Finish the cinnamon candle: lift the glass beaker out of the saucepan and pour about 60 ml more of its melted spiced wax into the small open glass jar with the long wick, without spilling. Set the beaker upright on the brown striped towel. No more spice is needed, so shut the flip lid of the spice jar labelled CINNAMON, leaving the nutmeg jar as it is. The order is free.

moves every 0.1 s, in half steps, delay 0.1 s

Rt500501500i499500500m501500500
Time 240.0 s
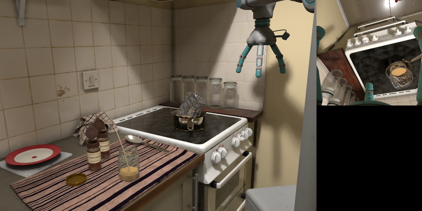C513 R608532532500600500401500487184t500394679i591553679m409553679e609472426

R492502502499504503500t500512500i490494500m510494500
R480506504499510504500
R465510509499520509500t500510499i491495499m509495499
R450514514495528512500t500507499i491495499m509495499
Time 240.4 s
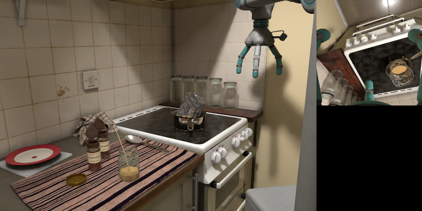C513 R605533533498600500400498492169t500406679i581547679m419547679e608473426

R440520517494532514500t500506500i490494500m510494500
R436520516497534516500t500506500i490494500m510494500
R436518516497534518500t500506500i495497500m505497500
R438518515497534518500t500507500i496498500m504498500
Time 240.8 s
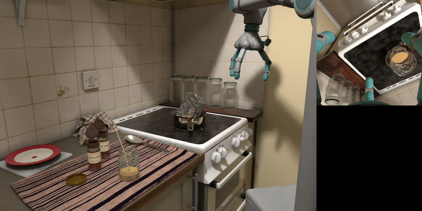C513 R591537537487599498402487517145t500414679i570540679m430540679e606475431

R438520515495534516500i499500500m501500500
R438520515497534516500t500505501i486492500m514492500
R438520515497534516500t500502500i499499500m501499500
R438518515497534516500t500505500i494496500m506496500
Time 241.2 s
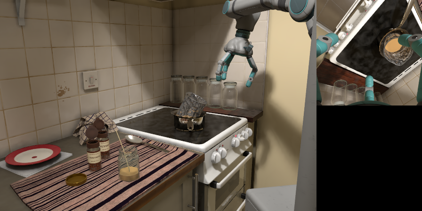C513 R577541540475597501412477542129t500421679i562536679m438536679e604477434

R438518515497534518500t500501500i505503500m495503500
R438518515497534518500m496502500
R438520515497534516500t500499500
R438520515497534516500i502501500
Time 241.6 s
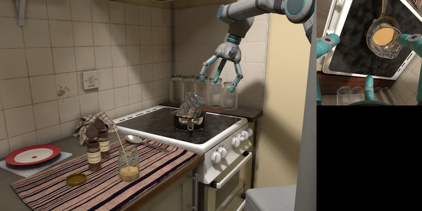C513 R563545544464593506430469564133t500423679i565538679m434538679e602478434

R447516510497530516500
R463512508497522511500
R478506505500512506500
R490500503
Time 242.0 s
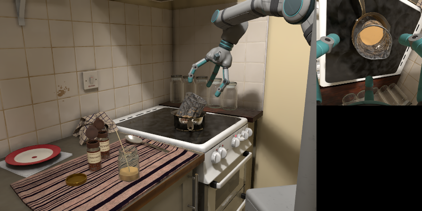C513 R553549547458590511447466577134t500423679i566538679m433538679e600478434

R498498501
hold
hold
R498504501
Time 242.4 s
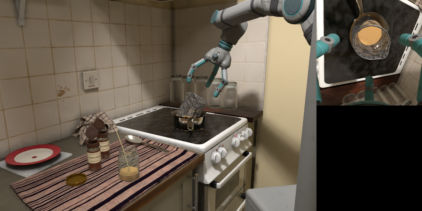C513 R552549547457590512448465577134t500423679i566538679m433538679e600478434

R492512502498502501500
R483526505
R476540510498504501500
R474548510499504503500
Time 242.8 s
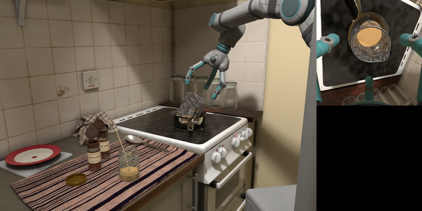C513 R549553548457590511449465578134t500423679i566538679m433538679e599479435

R473548508499502503500
R475548506
R475548506t500502500i499500500m501500500
R481540506t500513500i490494500m510494500
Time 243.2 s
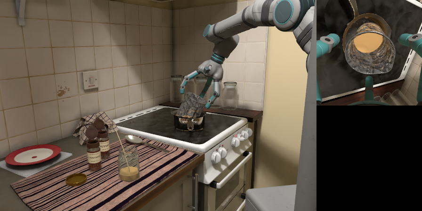C513 R544564550456589511450466580134t500423679i566538679m433538679e596483439

R487530504
R492514502i490494500m510494500
Rt500503500i496498500m504498500
Rt500499500i499499500
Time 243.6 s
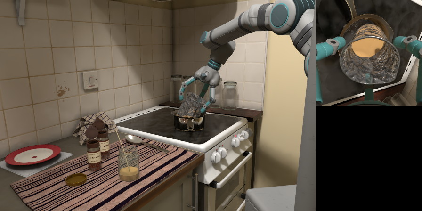C513 R541569551456589511450466580109t500435679i556532679m444532679e594485441

Rt500507499i491494499m510495499
Rt500505500i496497500m504498500
Rt500505500i496498500m504497500
Rt500501500i498500500m502499500
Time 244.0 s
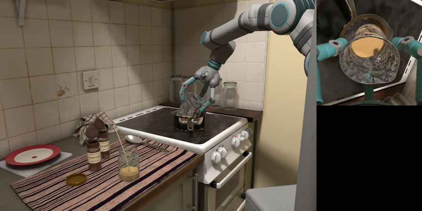C513 R541569551456589511450466580101t500440679i553530679m448530679e594485441

Rt500514497i481490496m519489496
Rt500527493i466480488m534481488
Rt500534490i457475482m543476482
Rt500533490
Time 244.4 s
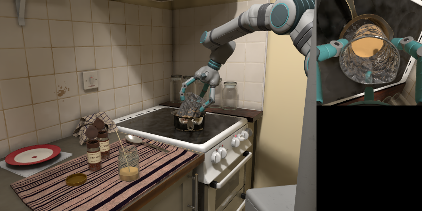C513 R541569551456589511450466580096t500443678i551529679m450529678e594485441

hold
hold
hold
hold
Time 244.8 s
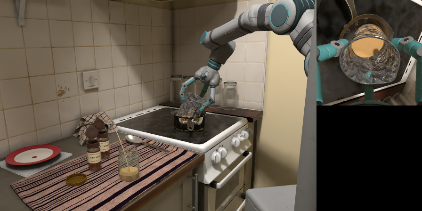C513 R541569551457589511450466580096t500443678i551529678m450529678e594485441

hold
hold
R499486498500500494500
R496472495502500485500
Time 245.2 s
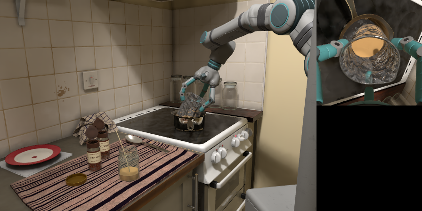C513 R541569551457590511450466580096t500443678i551528678m450529678e594485441

R490458495503502476500
R489450493501502470500
R489446493501502470500
R492444494502502472500
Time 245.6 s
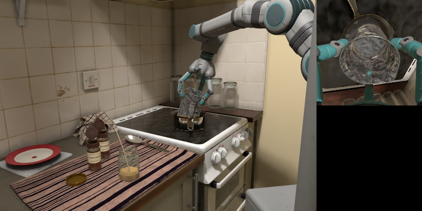C513 R540561549475596512445476580096t500443678i551528679m450528678e590485439

R498438492502502480500
R501434491502502487500
R504444492
R503464495
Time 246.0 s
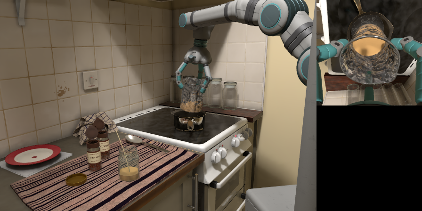C513 R540548548489598513443483581096t500443678i551528679m450528678e586486439

hold
R500492500
Ri458477482m543478482
hold
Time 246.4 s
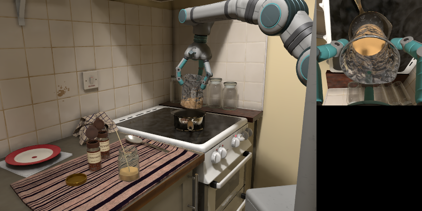C513 R540545547489599513443483581096t500443678i551528678m450529678e586485439

hold
hold
hold
R500500500
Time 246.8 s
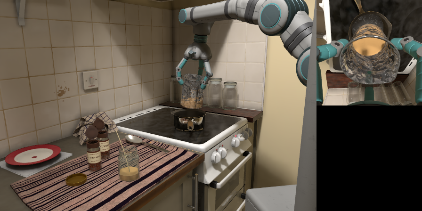C513 R540545547489598513443483581096t500443678i551529678m450529678e586485439

hold
hold
hold
R494494487501492496500
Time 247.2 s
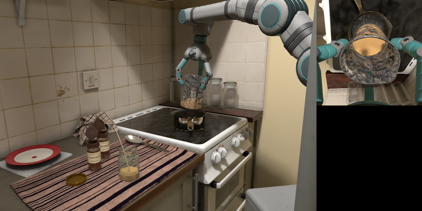C513 R540545547489599513443483581096t500443678i551529678m450529678e586485439

R486494475500482492500
R476494464498474488500
R472494456500468485500
R469492453499466484500
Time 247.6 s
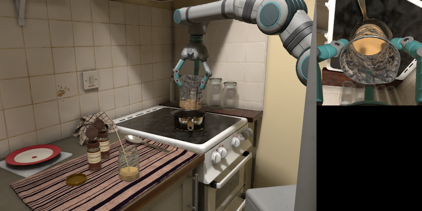C513 R536545542494599511431488571096t500443678i551529678m450529678e584485437

R470492453499466484500
R468496451499466484500
R470494451498466482500
R469494453498466482500
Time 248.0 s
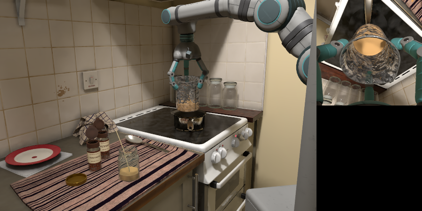C513 R530544531504599510414498551096t500443678i551529678m450529678e580483432

R470494453497466484500
R470496451497466484500
R470498451499466484500
R468500451499466484500
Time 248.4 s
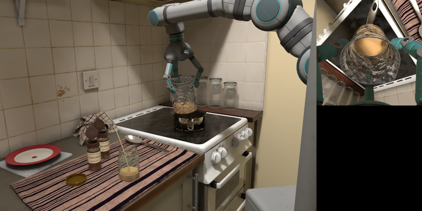C513 R523544521514598510404511526096t500444678i551529678m450529678e577483427

R470500451498466482500i457477482
R470502451498466482500
R468504451499466484500
R470506453497468484500
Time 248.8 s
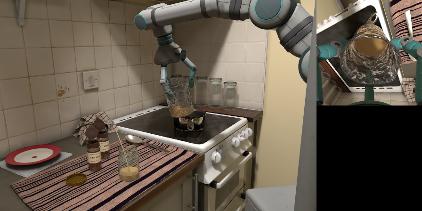C513 R517544510524596515403524501096t500444678i551529678m450529678e573482422

R470506453499468484500
R470508451499466484500
R469510449498466482500
R470510451498466482500
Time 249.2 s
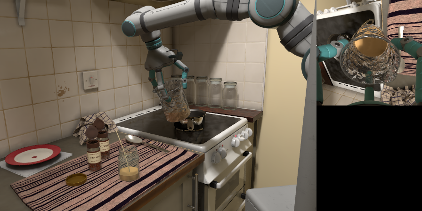C513 R510547500531593520410536476096t500444678i551529678m450529678e570481416

R470512451499466484500
R470512451499466484500
R470514451499466484500
R470514451497466484500
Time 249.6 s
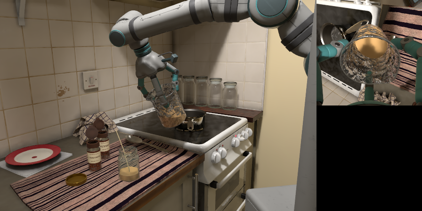C513 R503550490537589528425546453096t500444678i551529678m450529678e568481411

R472512450498466482500
R472512450500466481500
R469514449503466482500
R469516449505468482500
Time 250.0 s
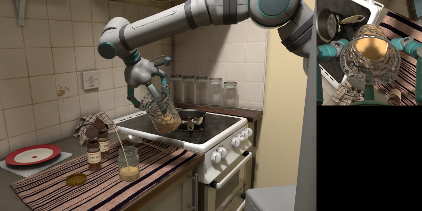C513 R497553479540584538446555436096t500444678i551529678m450529678e565482405

R472518450509470482500
R475518455512474484500
R477514459512478484500
R477516461514480485500
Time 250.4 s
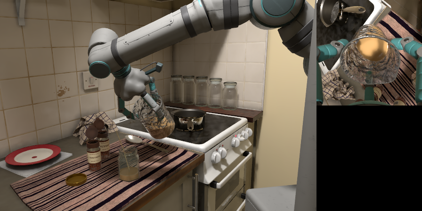C513 R491557470540575552469565430096t500444678i551529678m450529678e563482399

R480518462517480486500
R480516464519482486500
R481516466521484485500
R485516471517486488500
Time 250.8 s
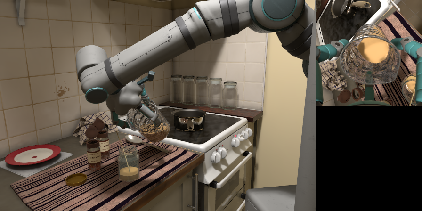C513 R486560462540564566486575436096t500444678i551529678m450529678e560485394

R489512478514488491500t500531490i457477482m543478482
R494506487509494495500
hold
hold
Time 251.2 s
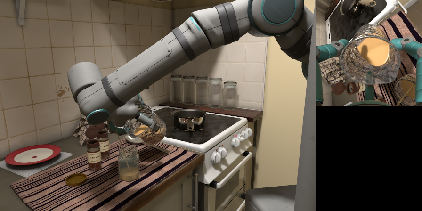C513 R484563459538556574495581442096t500444678i551529678m450530678e557487390

R501498502502500499500
hold
R500498500
hold
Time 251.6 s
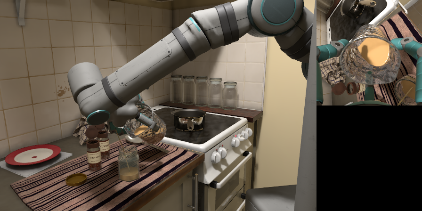C513 R484563459538555574495581442096t500444678i551530678m450530678e557487390

hold
hold
hold
R498498492506500498500
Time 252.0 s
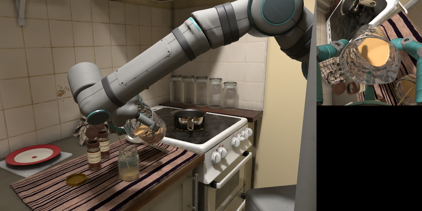C513 R484563459538555574495581442096t500444678i551530678m450530678e557487390

R495500485511500494500
R494504481517500493500
R493504479518500492500
R493504479518500490500
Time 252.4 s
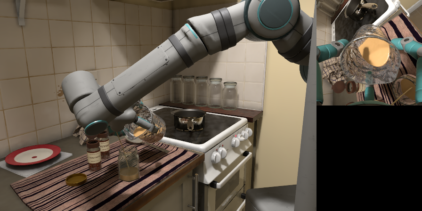C513 R483563456540548578498586449096t500444678i551530678m450530678e555489389

R494504481516500491500
R495502485515500493500
R496498489511500496500
R498498492509500495500
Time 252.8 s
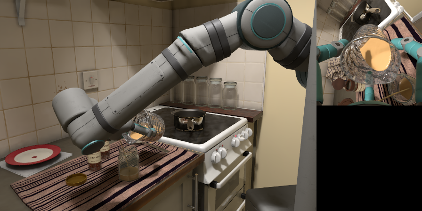C513 R481563452542537583502591458096t500444678i551530678m450530678e551493386

R498498494509500495500
R498496494511500494500i457478483
R499494496511500494500
R499496496509500495500
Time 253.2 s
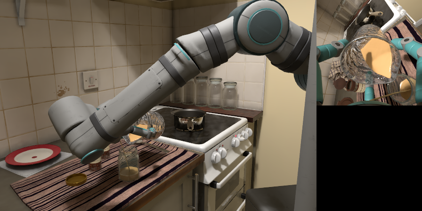C513 R481563451544530585506593464096t500445678i551530678m450530678e549496385

R499496496510500497500
R497496497508500498500
R497498497507500496500
hold
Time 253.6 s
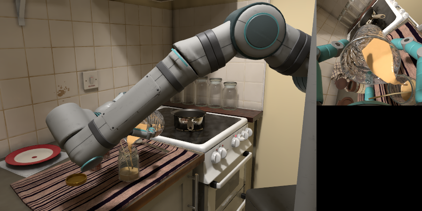C513 R480562450544525586508595469096t500445678i551530678m450530678e547498385

Rt500530491m544479483
hold
hold
hold
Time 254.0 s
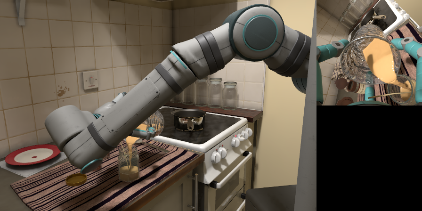C513 R480562450545524586509595470096t500445678i551530678m450530678e546498385

hold
hold
hold
hold
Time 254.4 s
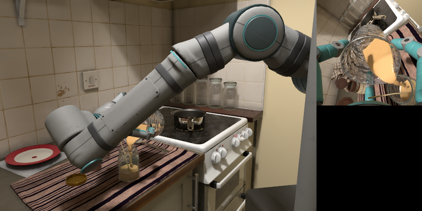C513 R480562450544524586509595470096t500445678i551530678m450531678e546498385

hold
hold
hold
hold
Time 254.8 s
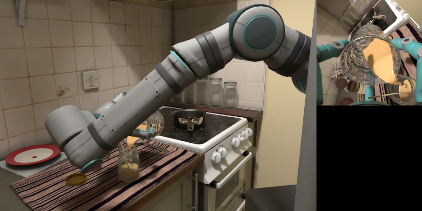C513 R480562450544524586509595470096t500445678i551530678m450531678e546498385

hold
hold
hold
hold
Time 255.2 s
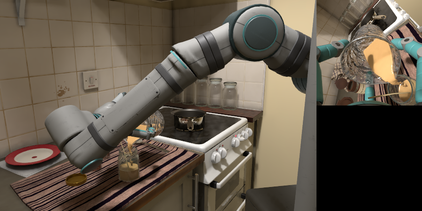C513 R480562450545524586509595470096t500445678i551530678m450531678e546498385

hold
R502498499500500500500
R503498503495500504500
R504500507487500506500
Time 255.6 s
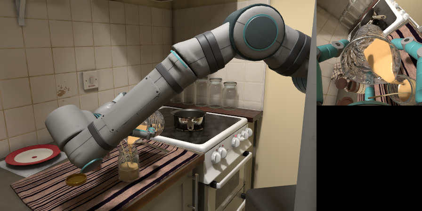C513 R480562450544525586508595469096t500445678i551530678m450531678e547498385

R505502509482500508500
R506504511480500510500
R506502513480500510500
R506500511483500507500
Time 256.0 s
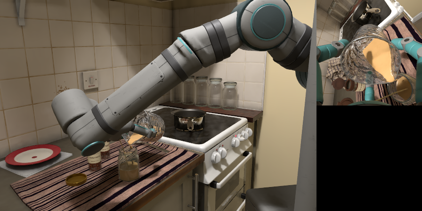C513 R482564452542539582501590456096t500445678i551530678m450531678e550494386

R502498506
R500498500498500501500
hold
R500498500
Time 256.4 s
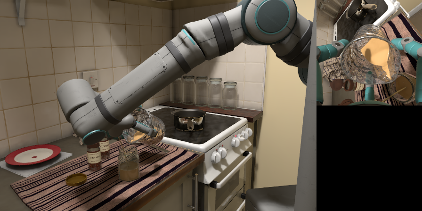C513 R482564453541546579499587450096t500445678i551530678m450531678e553491387

hold
hold
hold
hold
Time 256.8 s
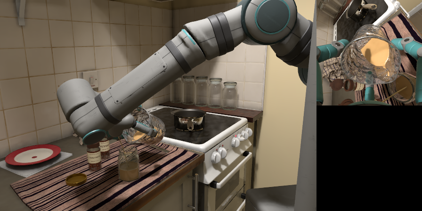C513 R482564454541546579499587450096t500445678i551530678m450531678e553491387

hold
hold
Ri456478482m544478482
hold
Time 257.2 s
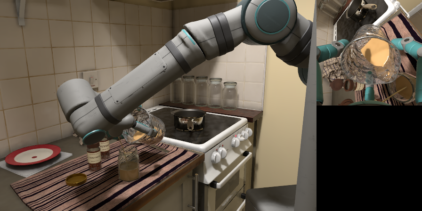C513 R482564454541546579499587450096t500445678i551530678m450531678e553491387

hold
hold
hold
hold
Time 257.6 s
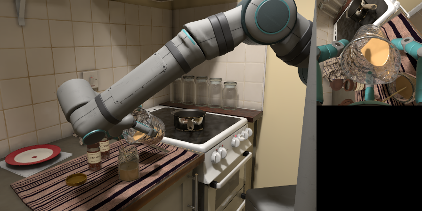C513 R482564454541546579499587450096t500445678i551530678m450531678e553491387

hold
hold
hold
hold
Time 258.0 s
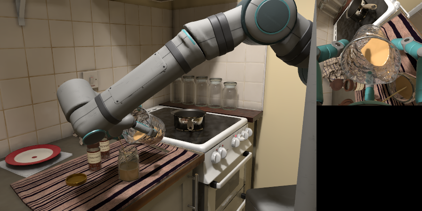C513 R482564454541546579499587450096t500445678i551530678m450531678e553491387

hold
hold
hold
hold
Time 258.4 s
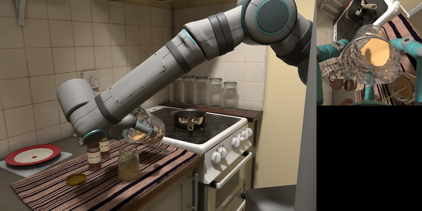C513 R482564454541546579499587450096t500445678i551530678m450531678e553491387

hold
hold
hold
hold
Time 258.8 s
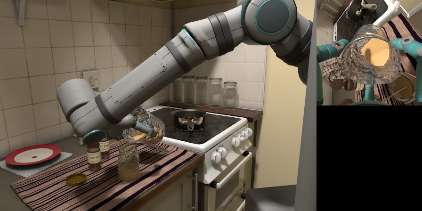C513 R482564454541546579499587450096t500445678i551530678m450531678e553491387

hold
hold
hold
R503494510496500501500
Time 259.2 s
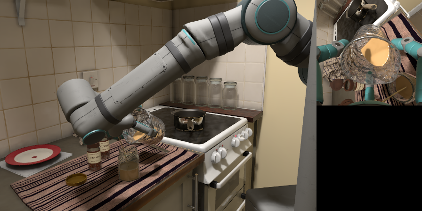C513 R482564454541546579499587450096t500445678i551530678m450531678e553491387

R507490521491500505500
R508488527487500506500
R507488523487500506500
R504492513
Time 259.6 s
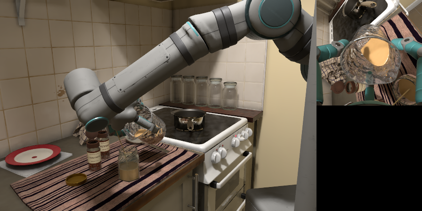C513 R483563458539553575496583444096t500445678i551530678m450531678e556488389

hold
hold
hold
hold
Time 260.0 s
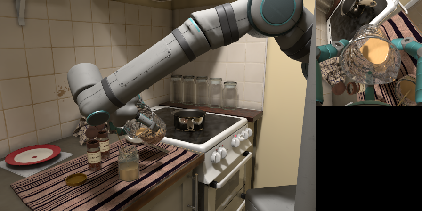C513 R484563459538555574495581442096t500445678i551530678m450531678e557487390

hold
hold
hold
hold
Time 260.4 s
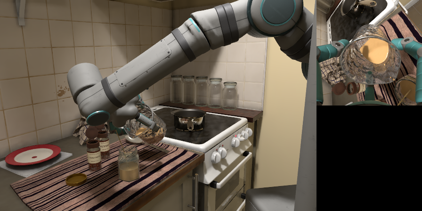C513 R484563459538555574495582442096t500445678i551530678m450531678e557487390

hold
hold
hold
hold
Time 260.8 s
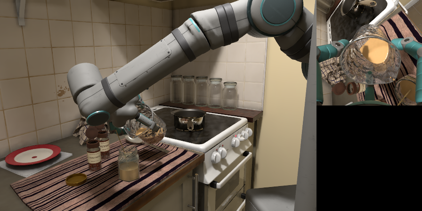C513 R484563459538555574495582442096t500445678i551530678m450531678e557487390

hold
hold
hold
hold
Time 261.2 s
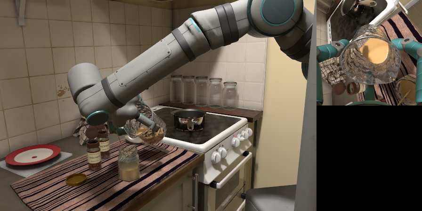C513 R484563459538555574495582442096t500445678i551530678m450531678e557487390

hold
hold
hold
Rt500529492m544479482
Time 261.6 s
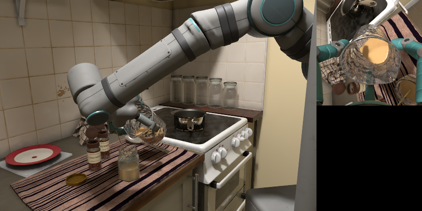C513 R484563459538555574495582442096t500445678i551530678m450531678e557487390

hold
hold
hold
hold
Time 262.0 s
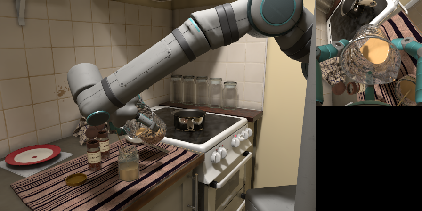C513 R484563459538555574495582442096t500445678i551530678m450531678e557487390

hold
hold
hold
hold
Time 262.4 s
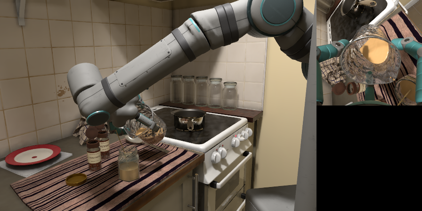C513 R484563459538555574495582442096t500445678i551530678m450531678e557487390

hold
hold
hold
hold
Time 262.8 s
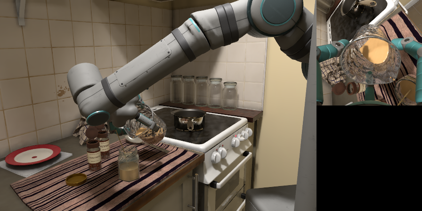C513 R484563459538555574495582442096t500445678i551530678m450531678e557487390

hold
hold
hold
hold
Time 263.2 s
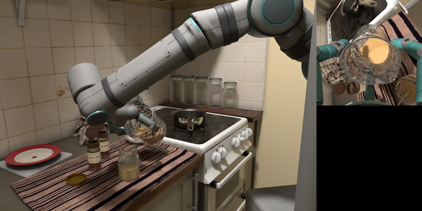C513 R484563459538555574495582442096t500445678i551530678m450531678e557487390

hold
hold
hold
hold
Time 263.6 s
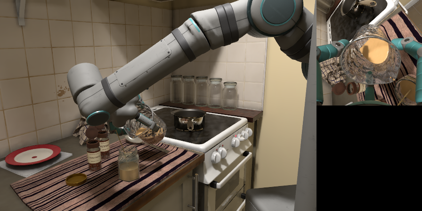C513 R484563459538555574495582442096t500445678i551530678m450531678e557487390

hold
hold
hold
R504496505494500502500
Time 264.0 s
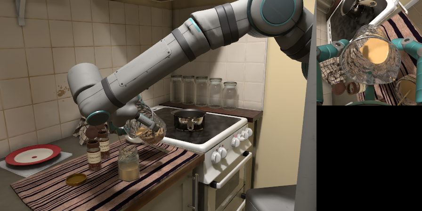C513 R484563459538555574495582442096t500445678i551530678m450531678e557487390

R507494510485500507500
R509492514478500511500t500528492i455479482
R509492516473500513500
R510494518469500514500
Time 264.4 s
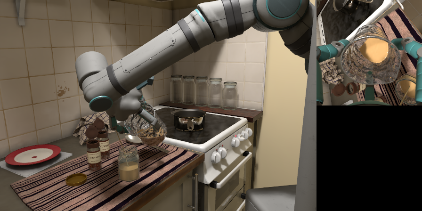C513 R485562461535566567490573432096t500445678i551531678m450531678e561484392

R507498517469500514500
R507502515469500514500
R506504513469500514500
R503506510469500516500
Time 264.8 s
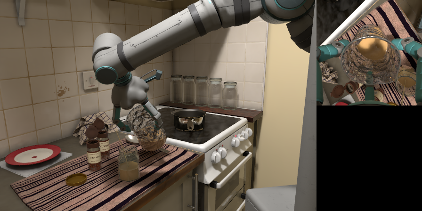C513 R487564464526584548483553417096t500445678i551531678m450531678e567480396

R500510508469500516500
R500510508469500514500
R500512508469500514500
R502512508469500514500
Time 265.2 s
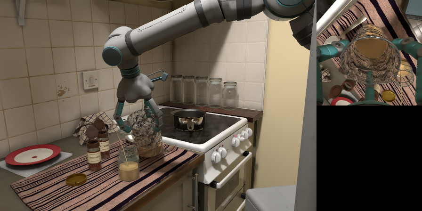C513 R486567465516595527478530407096t500445678i551531678m450531678e570478400

R503514510471500513500
R501514510473500513500
R500518506474500510500
R501518504483500507500
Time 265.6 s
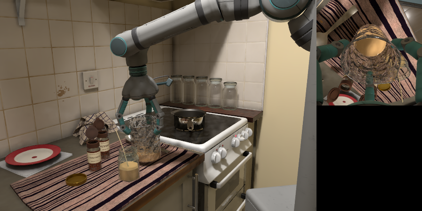C513 R486571466505600505477506403096t500445678i551531678m450531678e571478405

R501516502
R502514499
R500512500
R500506500
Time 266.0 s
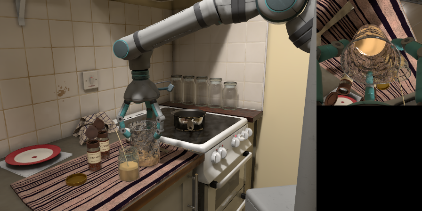C513 R487575466503600500476501403096t500445678i551531678m450531678e571479408

R500504500t500521495i465483489m535484489
Rt500507499i488494498m512494498
Rt500499500i501500500m499500500
Rt500497500i502502500m497501500
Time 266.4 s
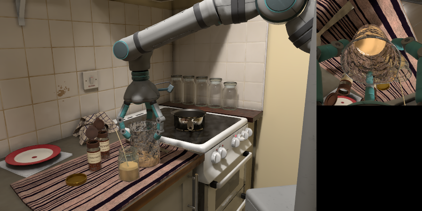C513 R486575466503600501476501403097t500444678i552531679m449531679e571479408

Rt500495500i503502500m496502500
Rt500481500i514508500m486508500
Rt500483500i514507500m488506500
Rt500490500i507503500
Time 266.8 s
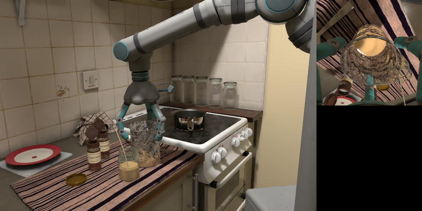C513 R486576466503600501476501403121t500431679i561536679m440536679e570479408

R500498500m498500500
hold
hold
hold
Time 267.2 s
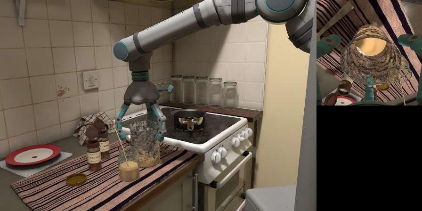C513 R486575466503600501476501403130t500425679i565538679m436537679e571479408

R500498500
R500488500
R500474500
R500452500
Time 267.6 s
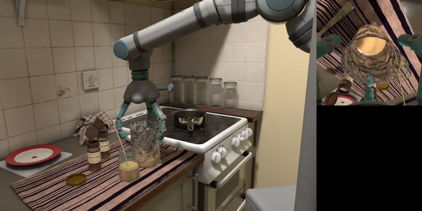C513 R486574466503600501476501403130t500426679i565537679m436537679e571479408

R497434499t500506500i495497500m505497500
R479426492503500501500t500512500i489494500m510494500
R453432485508498504500t500500501i499499500m501499500
R430458476512498505500t500508499i488493499m512493499
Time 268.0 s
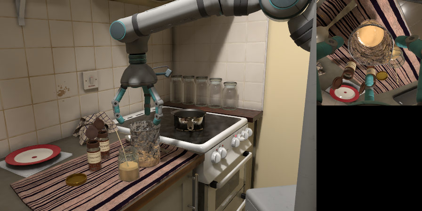C513 R483560465502600502477503403114t500434679i558534679m442534679e572478407

R413482469514496506500t500504500i496497500m504498500
R404498469515496508500t500504500i496498500m504498500
R404498469517496507500t500507499i492495499m508495499
R406496469517496507500t500501500i501500500m499500500
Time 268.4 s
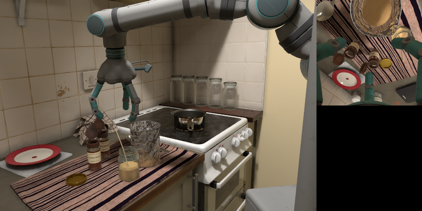C513 R464556460498599513479512403104t500437679i553531679m447531679e563482404

R406496469516494510500i502501500m498501500
R414496473516496510500
R425498475513496508500
R446498481508496506500
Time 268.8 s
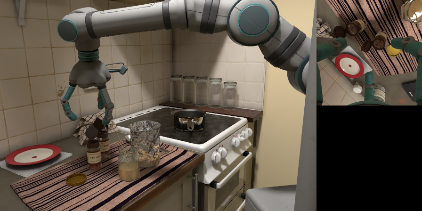C513 R444555454492597525481523405103t500438679i553530678m447530678e552491400

R469498489506498505500
R486498496
hold
hold
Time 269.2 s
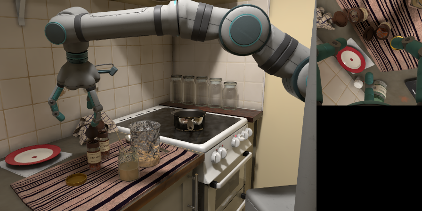C513 R438554452490595528482526405104t500438679i553530678m447531678e547496399

hold
R498510501500502500500
R496524501
R496542499500502500500
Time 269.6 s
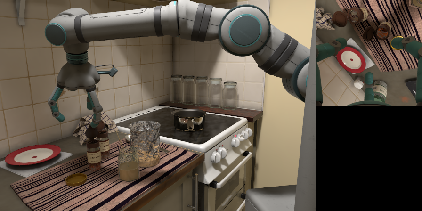C513 R437556452490595528481526405104t500438679i553530678m447531678e546496399

R496552499500502500500
R497558499
R500556500
R500548500
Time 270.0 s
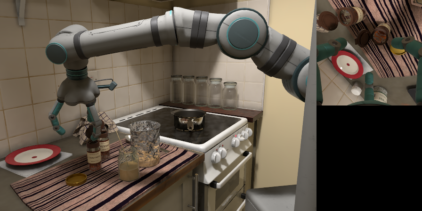C513 R437568452491595528480526406104t500438679i553530678m447531678e546498399

R500534500t500501500i499500500m501500500
R502518499t500506500i493496500m507496500
R504504499503500501500t500505500i496498500m504498500
R504498499505500503500t500507499i492495499m508495499
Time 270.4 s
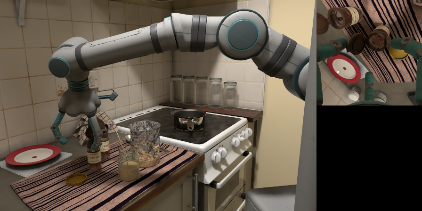C513 R437574452490595529480526406096t500442679i550529678m450529679e545498399

R503500497t500515497i482490496m518490496
R503500497504500501500t500504500i496498500m504498500
R504500499504500501500t500509499i491495499m509495499
R505500496505500503500t500496501i506504502m493504502
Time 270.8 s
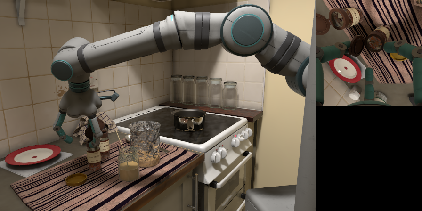C513 R438574452489594532480529407074t500451678i540523677m461523677e547496398

R505500496505500503500t500498501i502501501m498501501
R505496494507500502500t500498501i504502501m496502501
R505500496507500502500t500503501i499499501m501499501
R505500494508500504500t500506499i492496499m508496499
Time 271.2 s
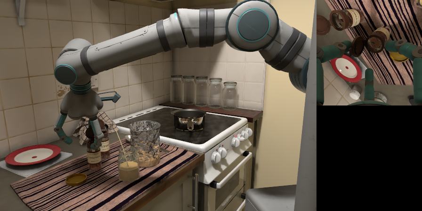C513 R439574451488593536479533408077t500451679i542524678m458524678e549494396

R506500494509500503500t500504500i497498500m503498500
R506498492509500503500t500506499i493496498m507496498
R506498494509500503500t500516495i483490493m518490493
R506500494509500503500t500503499i495497499m505497499
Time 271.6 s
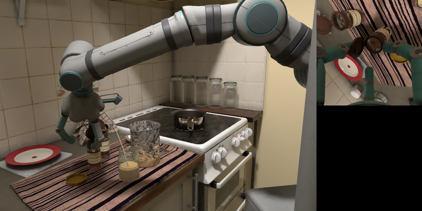C513 R440574450486590542478539410062t500458678i535520677m465520677e552491394

R506500494509500503500t500511497i486491495m514492495
R505500494509500503500t500520492i477486488m523487488
R506502494509500503500t500519493i478488489m521488489
R505500494510500505500t500491505i510506507m489506507
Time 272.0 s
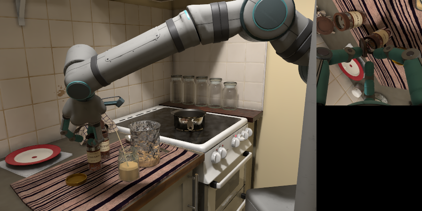C513 R441574449484586548477544413014t500479671i512507668m488507668e555489392

R505500494509500503500t500484509m482510513
R506502494509500501500t500487507i518510510m483510510
R506502492505500503500t500500502i507504505m495503504
R506508494503500501500i505503504m499501501e503488497
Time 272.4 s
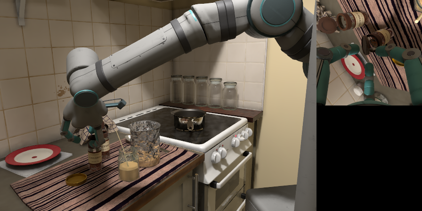C513 R442573448481582554476550416041t500466679i523513676m473515678e557487391

R507508496503500501500t500505499i502502503m503498500
R507510496504500501500t500504500
R507508496502500499500t500502500i505504503m501500500
R506506498488500495500t500506498i499500500m506497497
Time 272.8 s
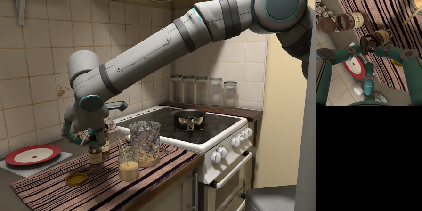C513 R443574446480581556476551418034t500471679i520511676m475514679e559485390

R504502501474502491500t500511495i492496497m513493494
R503498503469502487500t500516492i485492492m519489489
R501494502469500487500t500519490i478488486m523486485
R501494502467500487500t500513494i484491490m514491491
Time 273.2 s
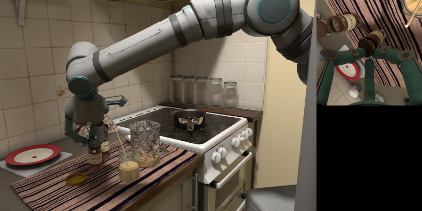C513 R444573446486590541478538410009t500482674i512508673m491506671e556487392

R503500501467500487500t500515492i485490489m511493492
R503506501465500488500t500512494i489492492m508496495
R503508501465500488500t500508496i494494495m504498498
R503512503464500486500t500504499i499496498m500501501
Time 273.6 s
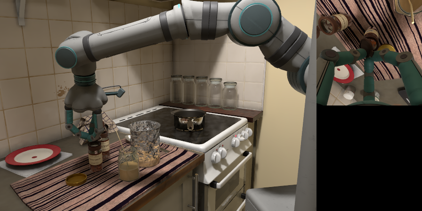C513 R444571446493598519480517403005t500483674i509508672m492504670e551492397

R503514503466500485500t500500501i503498500m496503503
R503512503476500491500t500496502i506500502m491505505
R504510505t500495503i506499502m490505506
R505506509m493504504
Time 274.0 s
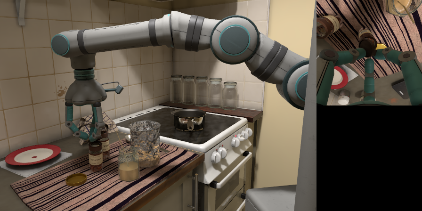C513 R444571446499600501481501402017t500480675i515512676m487508674e544501404

R504504513
R502504514m499501500
R502502512
R504502511
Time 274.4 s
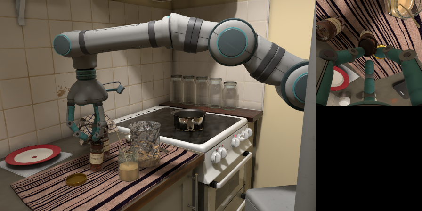C513 R445571449500600500481500402023t500478677i518511677m482510676e543502406

R503504510
R502510506
R503514501
R503522501i499499499
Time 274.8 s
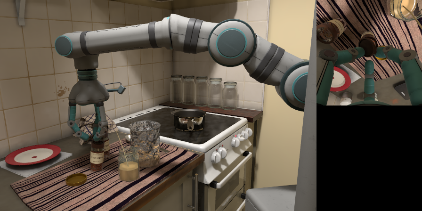C513 R445572451500600500481500402024t500478677i519512677m482511676e543502407

R502528499
R503532497
R505536494
R505534496i498497499m501499500
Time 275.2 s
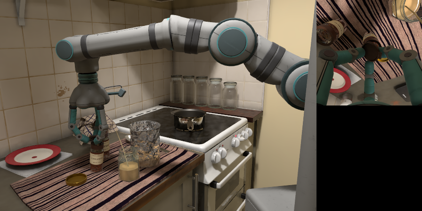C513 R445574451499600501481501402023t500479675i519513677m482511676e543502407

R505538496
Rt500497503
R506534494
R506534494
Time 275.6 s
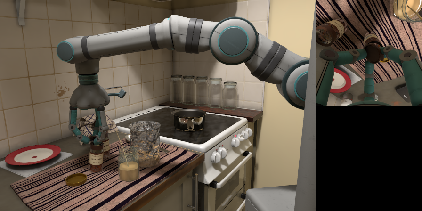C513 R445575451499600502481501402020t500483673i518513677m483510676e544502406

hold
hold
hold
hold
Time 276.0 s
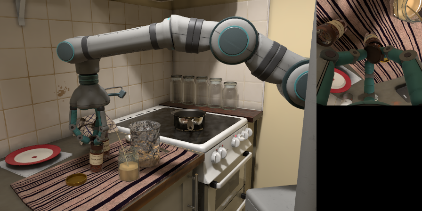C513 R445575451499600502481501402019t500484673i518513677m483510676e544501406

R505528494
R503522497
R501516497
R502512499
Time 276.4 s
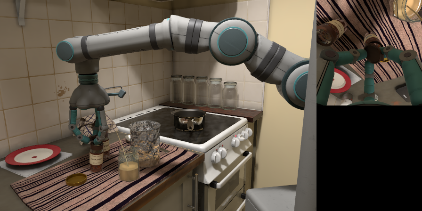C513 R445575451499600501481501402019t500484673i518512677m483510676e544502406

R502508499i499498499
R502506499t500497503
R502506499t500496502
R500504500
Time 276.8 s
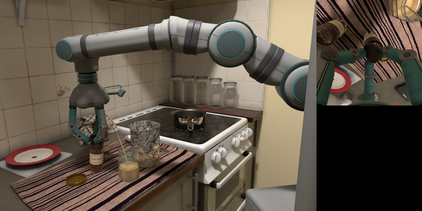C513 R445574451500600501481500402019t500482675i518511676m483510676e543503407

Rt500497502
hold
hold
hold
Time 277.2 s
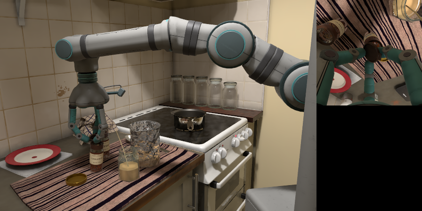C513 R445574451500600500481500402020t500480676i518510676m483510676e543503407

hold
R502504499
R500502500
R498502501
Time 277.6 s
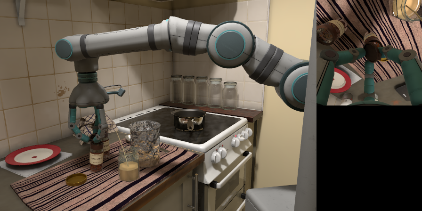C513 R445574451500600500481500402020t500480676i518510676m483510676e543503407

R496500501t500500501i498499500m501500500
R496500501
R496500501
R496498501t500498501i501500501m499501501
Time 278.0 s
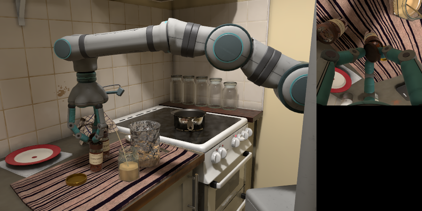C513 R444574452500600500481500402019t500480677i517510676m484510676e542505407

Rt500493502i506503502m494503502
R498500501t500491502i509505503m491505503
Rt500492501m492504502
R498498501
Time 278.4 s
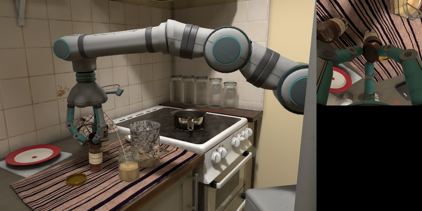C513 R443574452500600500481500402034t500473679i523513679m477513678e541506408

Rt500499500i502501500
hold
Rt500497500i503502500m497502500
Rt500497500
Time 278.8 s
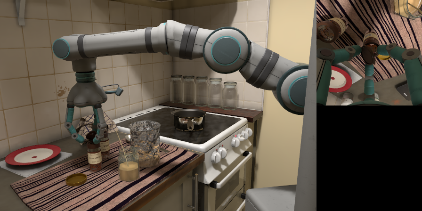C513 R443573452500600500481500402040t500470679i526515679m474515679e541506408

Ri502501500m498501500
hold
Rt500497500i503501500m498501500
hold
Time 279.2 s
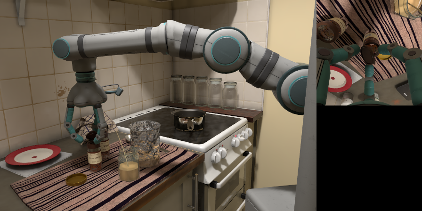C513 R443573452500600500481500402046t500467679i528516679m472516679e541506408

Ri502501500m498501500
hold
Rt500497500i502502500m497502500
hold
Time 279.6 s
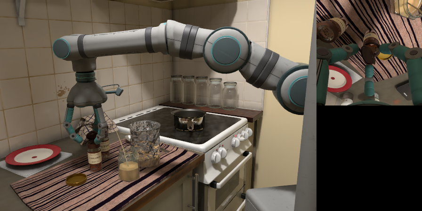C513 R443573452500600500481500402051t500465679i531517679m470517679e541506408

hold
hold
Rt500497500i503502500m497502500
hold
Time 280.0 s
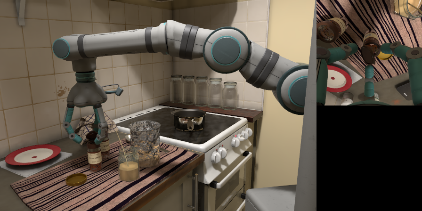C513 R443573452500600500481500402056t500462679i532519679m467519679e541506408

Rm498501500
Ri501500500
hold
hold
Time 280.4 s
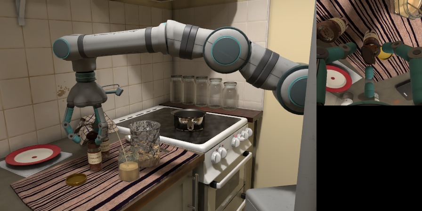C513 R443573452500600500481500402062t500459679i535520679m465520679e541506408

hold
R500496500t500501500i498499500m501499500
R500476500t500502500i496498499m503498499
R501454502t500508497i489494496m511494496
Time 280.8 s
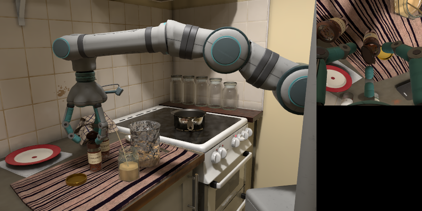C513 R443573452500600500481500402060t500460679i534520679m465520679e541506408

R502450506t500504499i494497498m505497498
R504462507t500512496i485491494m515491494
R503478503t500501500i499499500m501499500
Rt500508497i490494496m511494496
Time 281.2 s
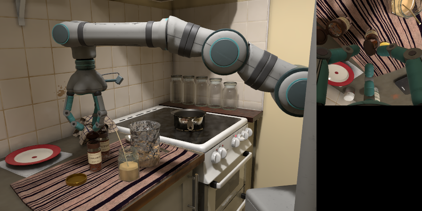C513 R444563453500600500481500402035t500470676i522513675m477513675e540507408

Rt500494503i510506504m491505504
R500500500t500499503i502501504m497502504
Rt500505503i497498504m503498504
Rt500510501
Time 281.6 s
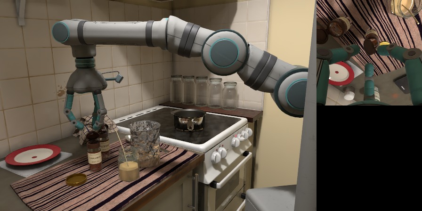C513 R444563453500600500481500402041t500468678i525515678m474515678e540508408

Rt500512500i490494500m510494500
Rt500512500i490494500m511494500
Rt500511500i495497500m505498500
Rt500505500i495497500m505497500
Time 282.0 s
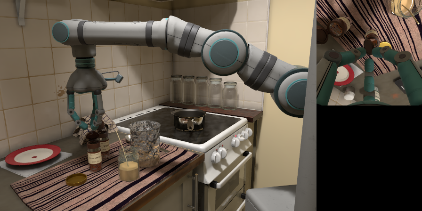C513 R444563453500600500481500402013t500483679i514508679m486508679e540508408

Rt500502499i495497498m504497498
R500500500t500507496i488493494m511493494
R500506500t500503499i496498498m503498498
R500512500t500506497i494497496m506497496
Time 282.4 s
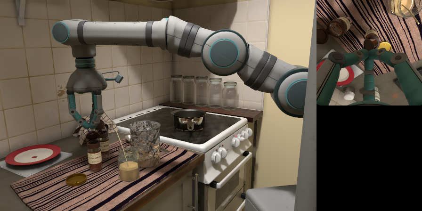C513 R444563453500600500481500402000t500489677i508504677m491504677e540508408

R503514495t500501500i499500499m501500500
R503510491t500499501i502502501m499502501
R505510488
R503512489m499501501
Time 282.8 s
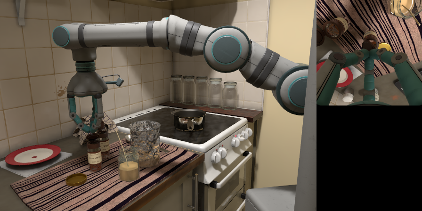C513 R444566452500600500481500402002t500489678i509505678m491505678e541506408

R503512491
R503514491
R504514492
R502512493
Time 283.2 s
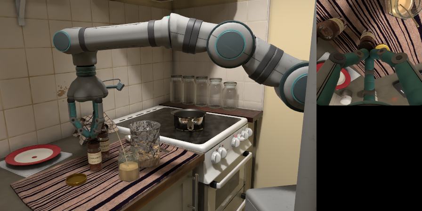C513 R445569449500600500481500402004t500488679i509506678m490506679e542503406

R501514496
R501512496
hold
hold
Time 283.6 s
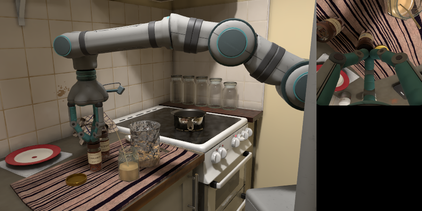C513 R445572448500600500481500402004t500488679i509506678m490506679e543502406

hold
R500500500
hold
hold
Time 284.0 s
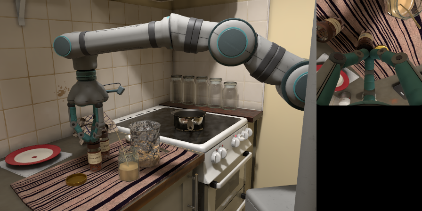C513 R445572448500600500481500402004t500488679i510506678m490506679e543502406

hold
hold
R503506501
R503512503
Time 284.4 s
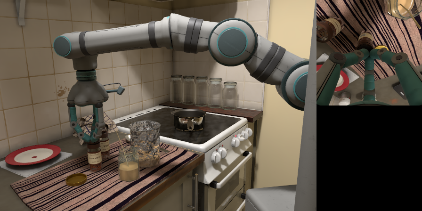C513 R445572448500600500481500402004t500488679i509506678m490506679e543502406

R505518503i501500501
R504526501
R504532501
R504536499
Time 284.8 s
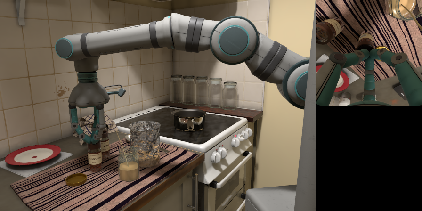C513 R445573449499600500481500402002t500490678i509506678m491506678e544501406

R506542498t500498501i502500501
R506548498t500497502m498499502
Ri504501502
Rt500496503i504501503
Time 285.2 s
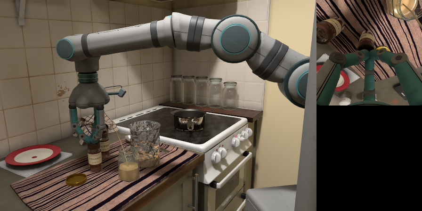C513 R445574449498600501481500402000t500491677i508505677m492506678e544500406

Rt500495503i504501503m496500502
Ri504501503
Rt500494503i505502503m496501502
Rt500494504m495501503
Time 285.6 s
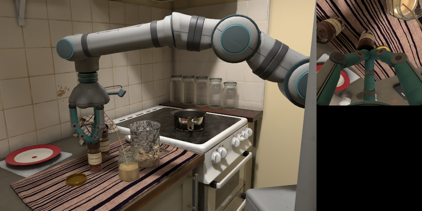C513 R445574449498600501481501402000t500491677i508505678m492505678e545500406

Rt500493504i506502504
hold
Rt500492504i507502504m494501503
hold
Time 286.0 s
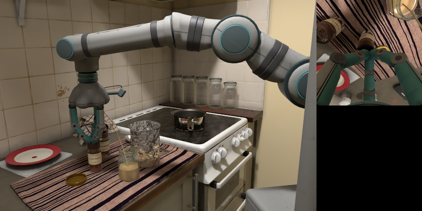C513 R445573449498600501481501402000t500491678i508505678m491505678e544500406

Rt500491505m494501504
Ri508503505
Rt500490505m493502504
Ri508503505
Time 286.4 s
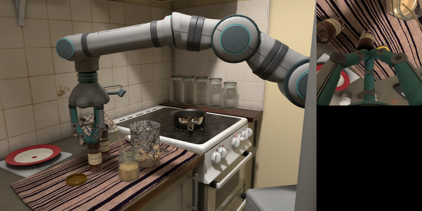C513 R445573449498600501481500402000t500490678i509505678m491505678e544500406

Rt500490505i509504505
Rm492503504
Rt500489505
Ri510505505m492503504
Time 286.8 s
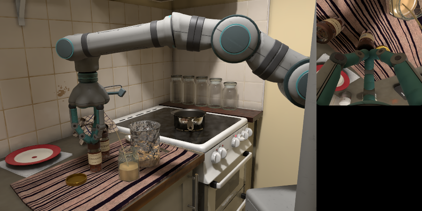C513 R445573449498600501481500402000t500490678i509505678m491505678e544500406

Rt500488505m492503504
hold
Ri511506505m491504504
Rt500488505
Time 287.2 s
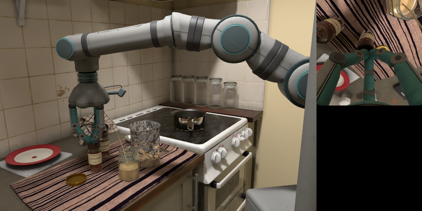C513 R445573449498600501481500402001t500489678i509504678m491505678e544500406

Ri511507505
Rt500487506
Ri511507506m491504505
hold
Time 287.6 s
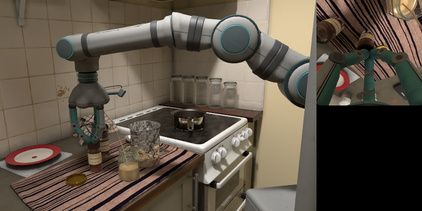C513 R445573449498600501481500402003t500489678i510505678m490505678e544500406

Rt500487506m491504505
hold
Rt500486506i511507506m490505505
hold
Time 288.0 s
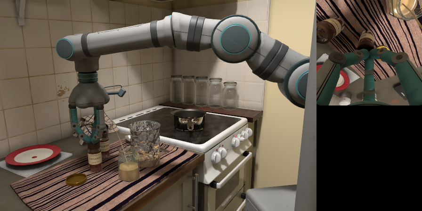C513 R445573449498600501481500402003t500489678i510505678m490505678e544500406

Rt500486507i511507507
hold
hold
Rm491505505
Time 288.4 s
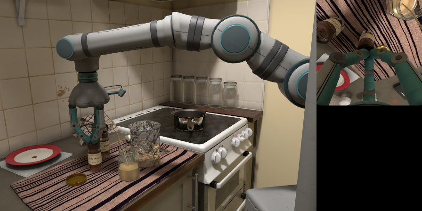C513 R445573449498600501481500402004t500489679i510505679m489506679e544500406

hold
Rt500487506
Rt500488505i511508506m493504504
hold
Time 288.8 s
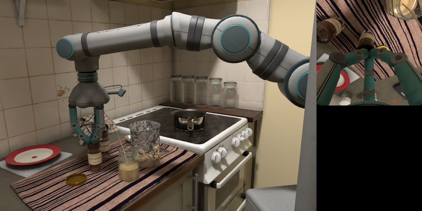C513 R445573449498600501481501402005t500488679i510505679m488506679e544500406

Ri512508506
hold
Rt500489505m494504504
hold
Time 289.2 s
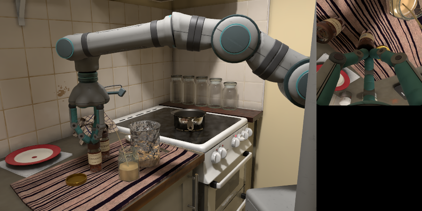C513 R445573449498600501481501402005t500488679i510505679m488506679e545500406

hold
Rm494504504
Rt500490504i512509505
Rm495503503
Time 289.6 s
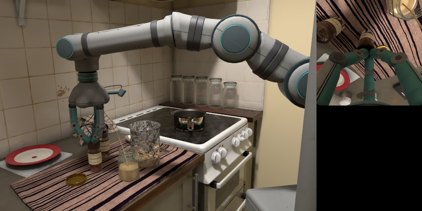C513 R445573449498600501481501402005t500488679i511506679m489507680e545500406

Ri511508505
Rt500491504
Rt500492504i509507505
hold
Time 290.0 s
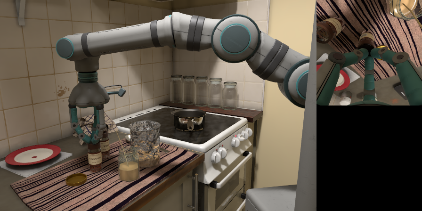C513 R445573449498600501481501402006t500487679i512507679m489506679e545500406

Ri509506505
Rt500493503i508506505
R506544498
R506538498t500494503i508505505
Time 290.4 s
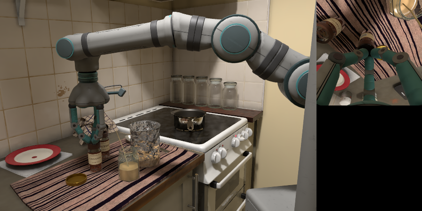C513 R445573449498600501481500402006t500487679i512507679m489506679e545500406

R506528498i507505505
R504520499m495503503
R503510501t500495503
R503502501m495503502
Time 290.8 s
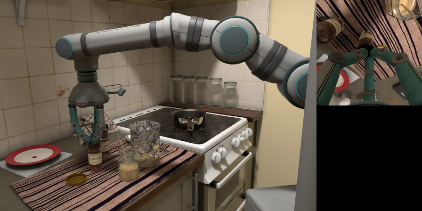C513 R445573449499600500481500402007t500486680i512507680m489506680e544501406

R502494499t500497501i506503503
R500482500t500499500i501500500m498501500
R500468500t500501499i498498498m503498498
R500456500t500504498i494496496m505497497
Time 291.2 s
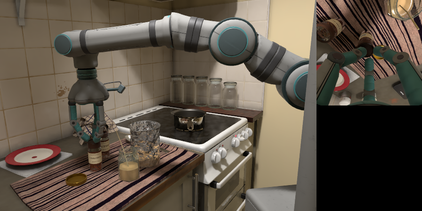C513 R445570449500600500481500402016t500483681i517510683m485509681e543502406

R500448500t500505498i494496497m504498498
R500440500t500499499i499499498m499501499
R500436500t500486500i512507499m487507500
R500436500i511506500m489506501
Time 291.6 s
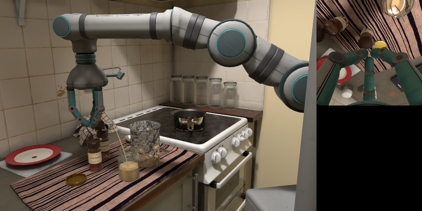C513 R445558449500600500481500402009t500485679i512507679m488507679e543503406

R500440500t500490500i510506500m490506501
R500450500t500485500i515508500m485509500
R502464499t500475500i523513500m477513500
R504480499t500469500i530517500m470517500
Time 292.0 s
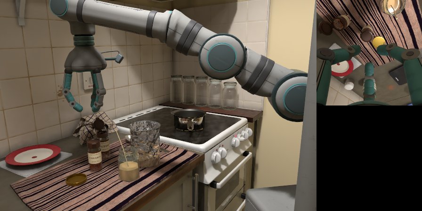C513 R445546449500600500481500402048t500465679i529516679m471517679e538510407

Rt500464500i532519500m468519500
Rt500464499i533519499m467519499
R500500500t500463499i533519499m467519499
Rt500471499i525514500m475515500
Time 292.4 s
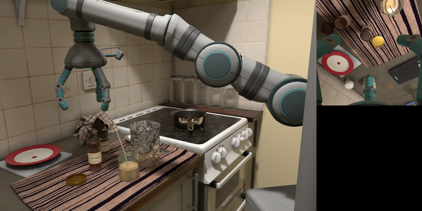C513 R446544449500600500481500402140t500419680i569540680m431540680e536514408

Rt500485500i517510499m483510499
Rt500493500
Rt500495499
Rt500497499
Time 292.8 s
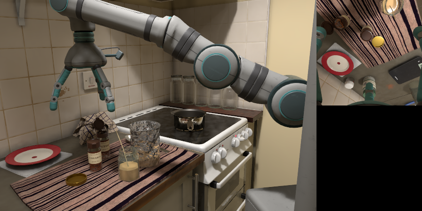C513 R445544449500600500481500402184t500396679i591552679m409553679e535515408

hold
Rt500501500
hold
hold
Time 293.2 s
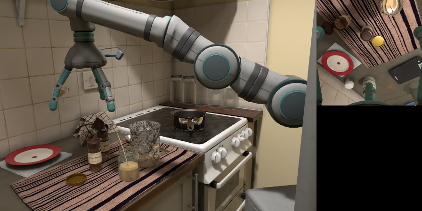C513 R446544449500600500481500402184t500394678i591553679m408553679e535515408

hold
hold
hold
hold
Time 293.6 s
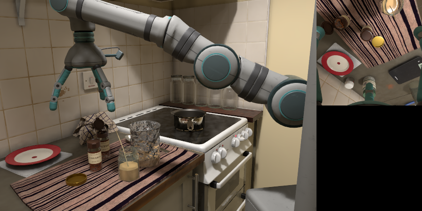C513 R446544449500600500481500402184t500394678i591553679m408553679e535515408

hold
hold
hold
hold
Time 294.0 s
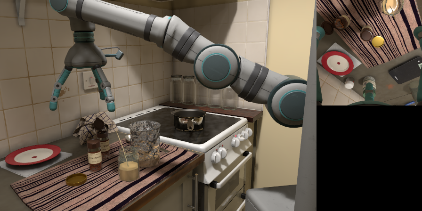C513 R446544449500600500481500402184t500394678i591553679m408553679e535515408

hold
hold
hold
hold
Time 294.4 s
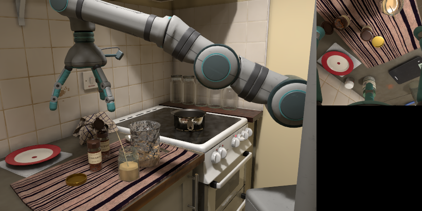C513 R446544449500600500481500402184t500394678i591553679m408553679e535515408

done
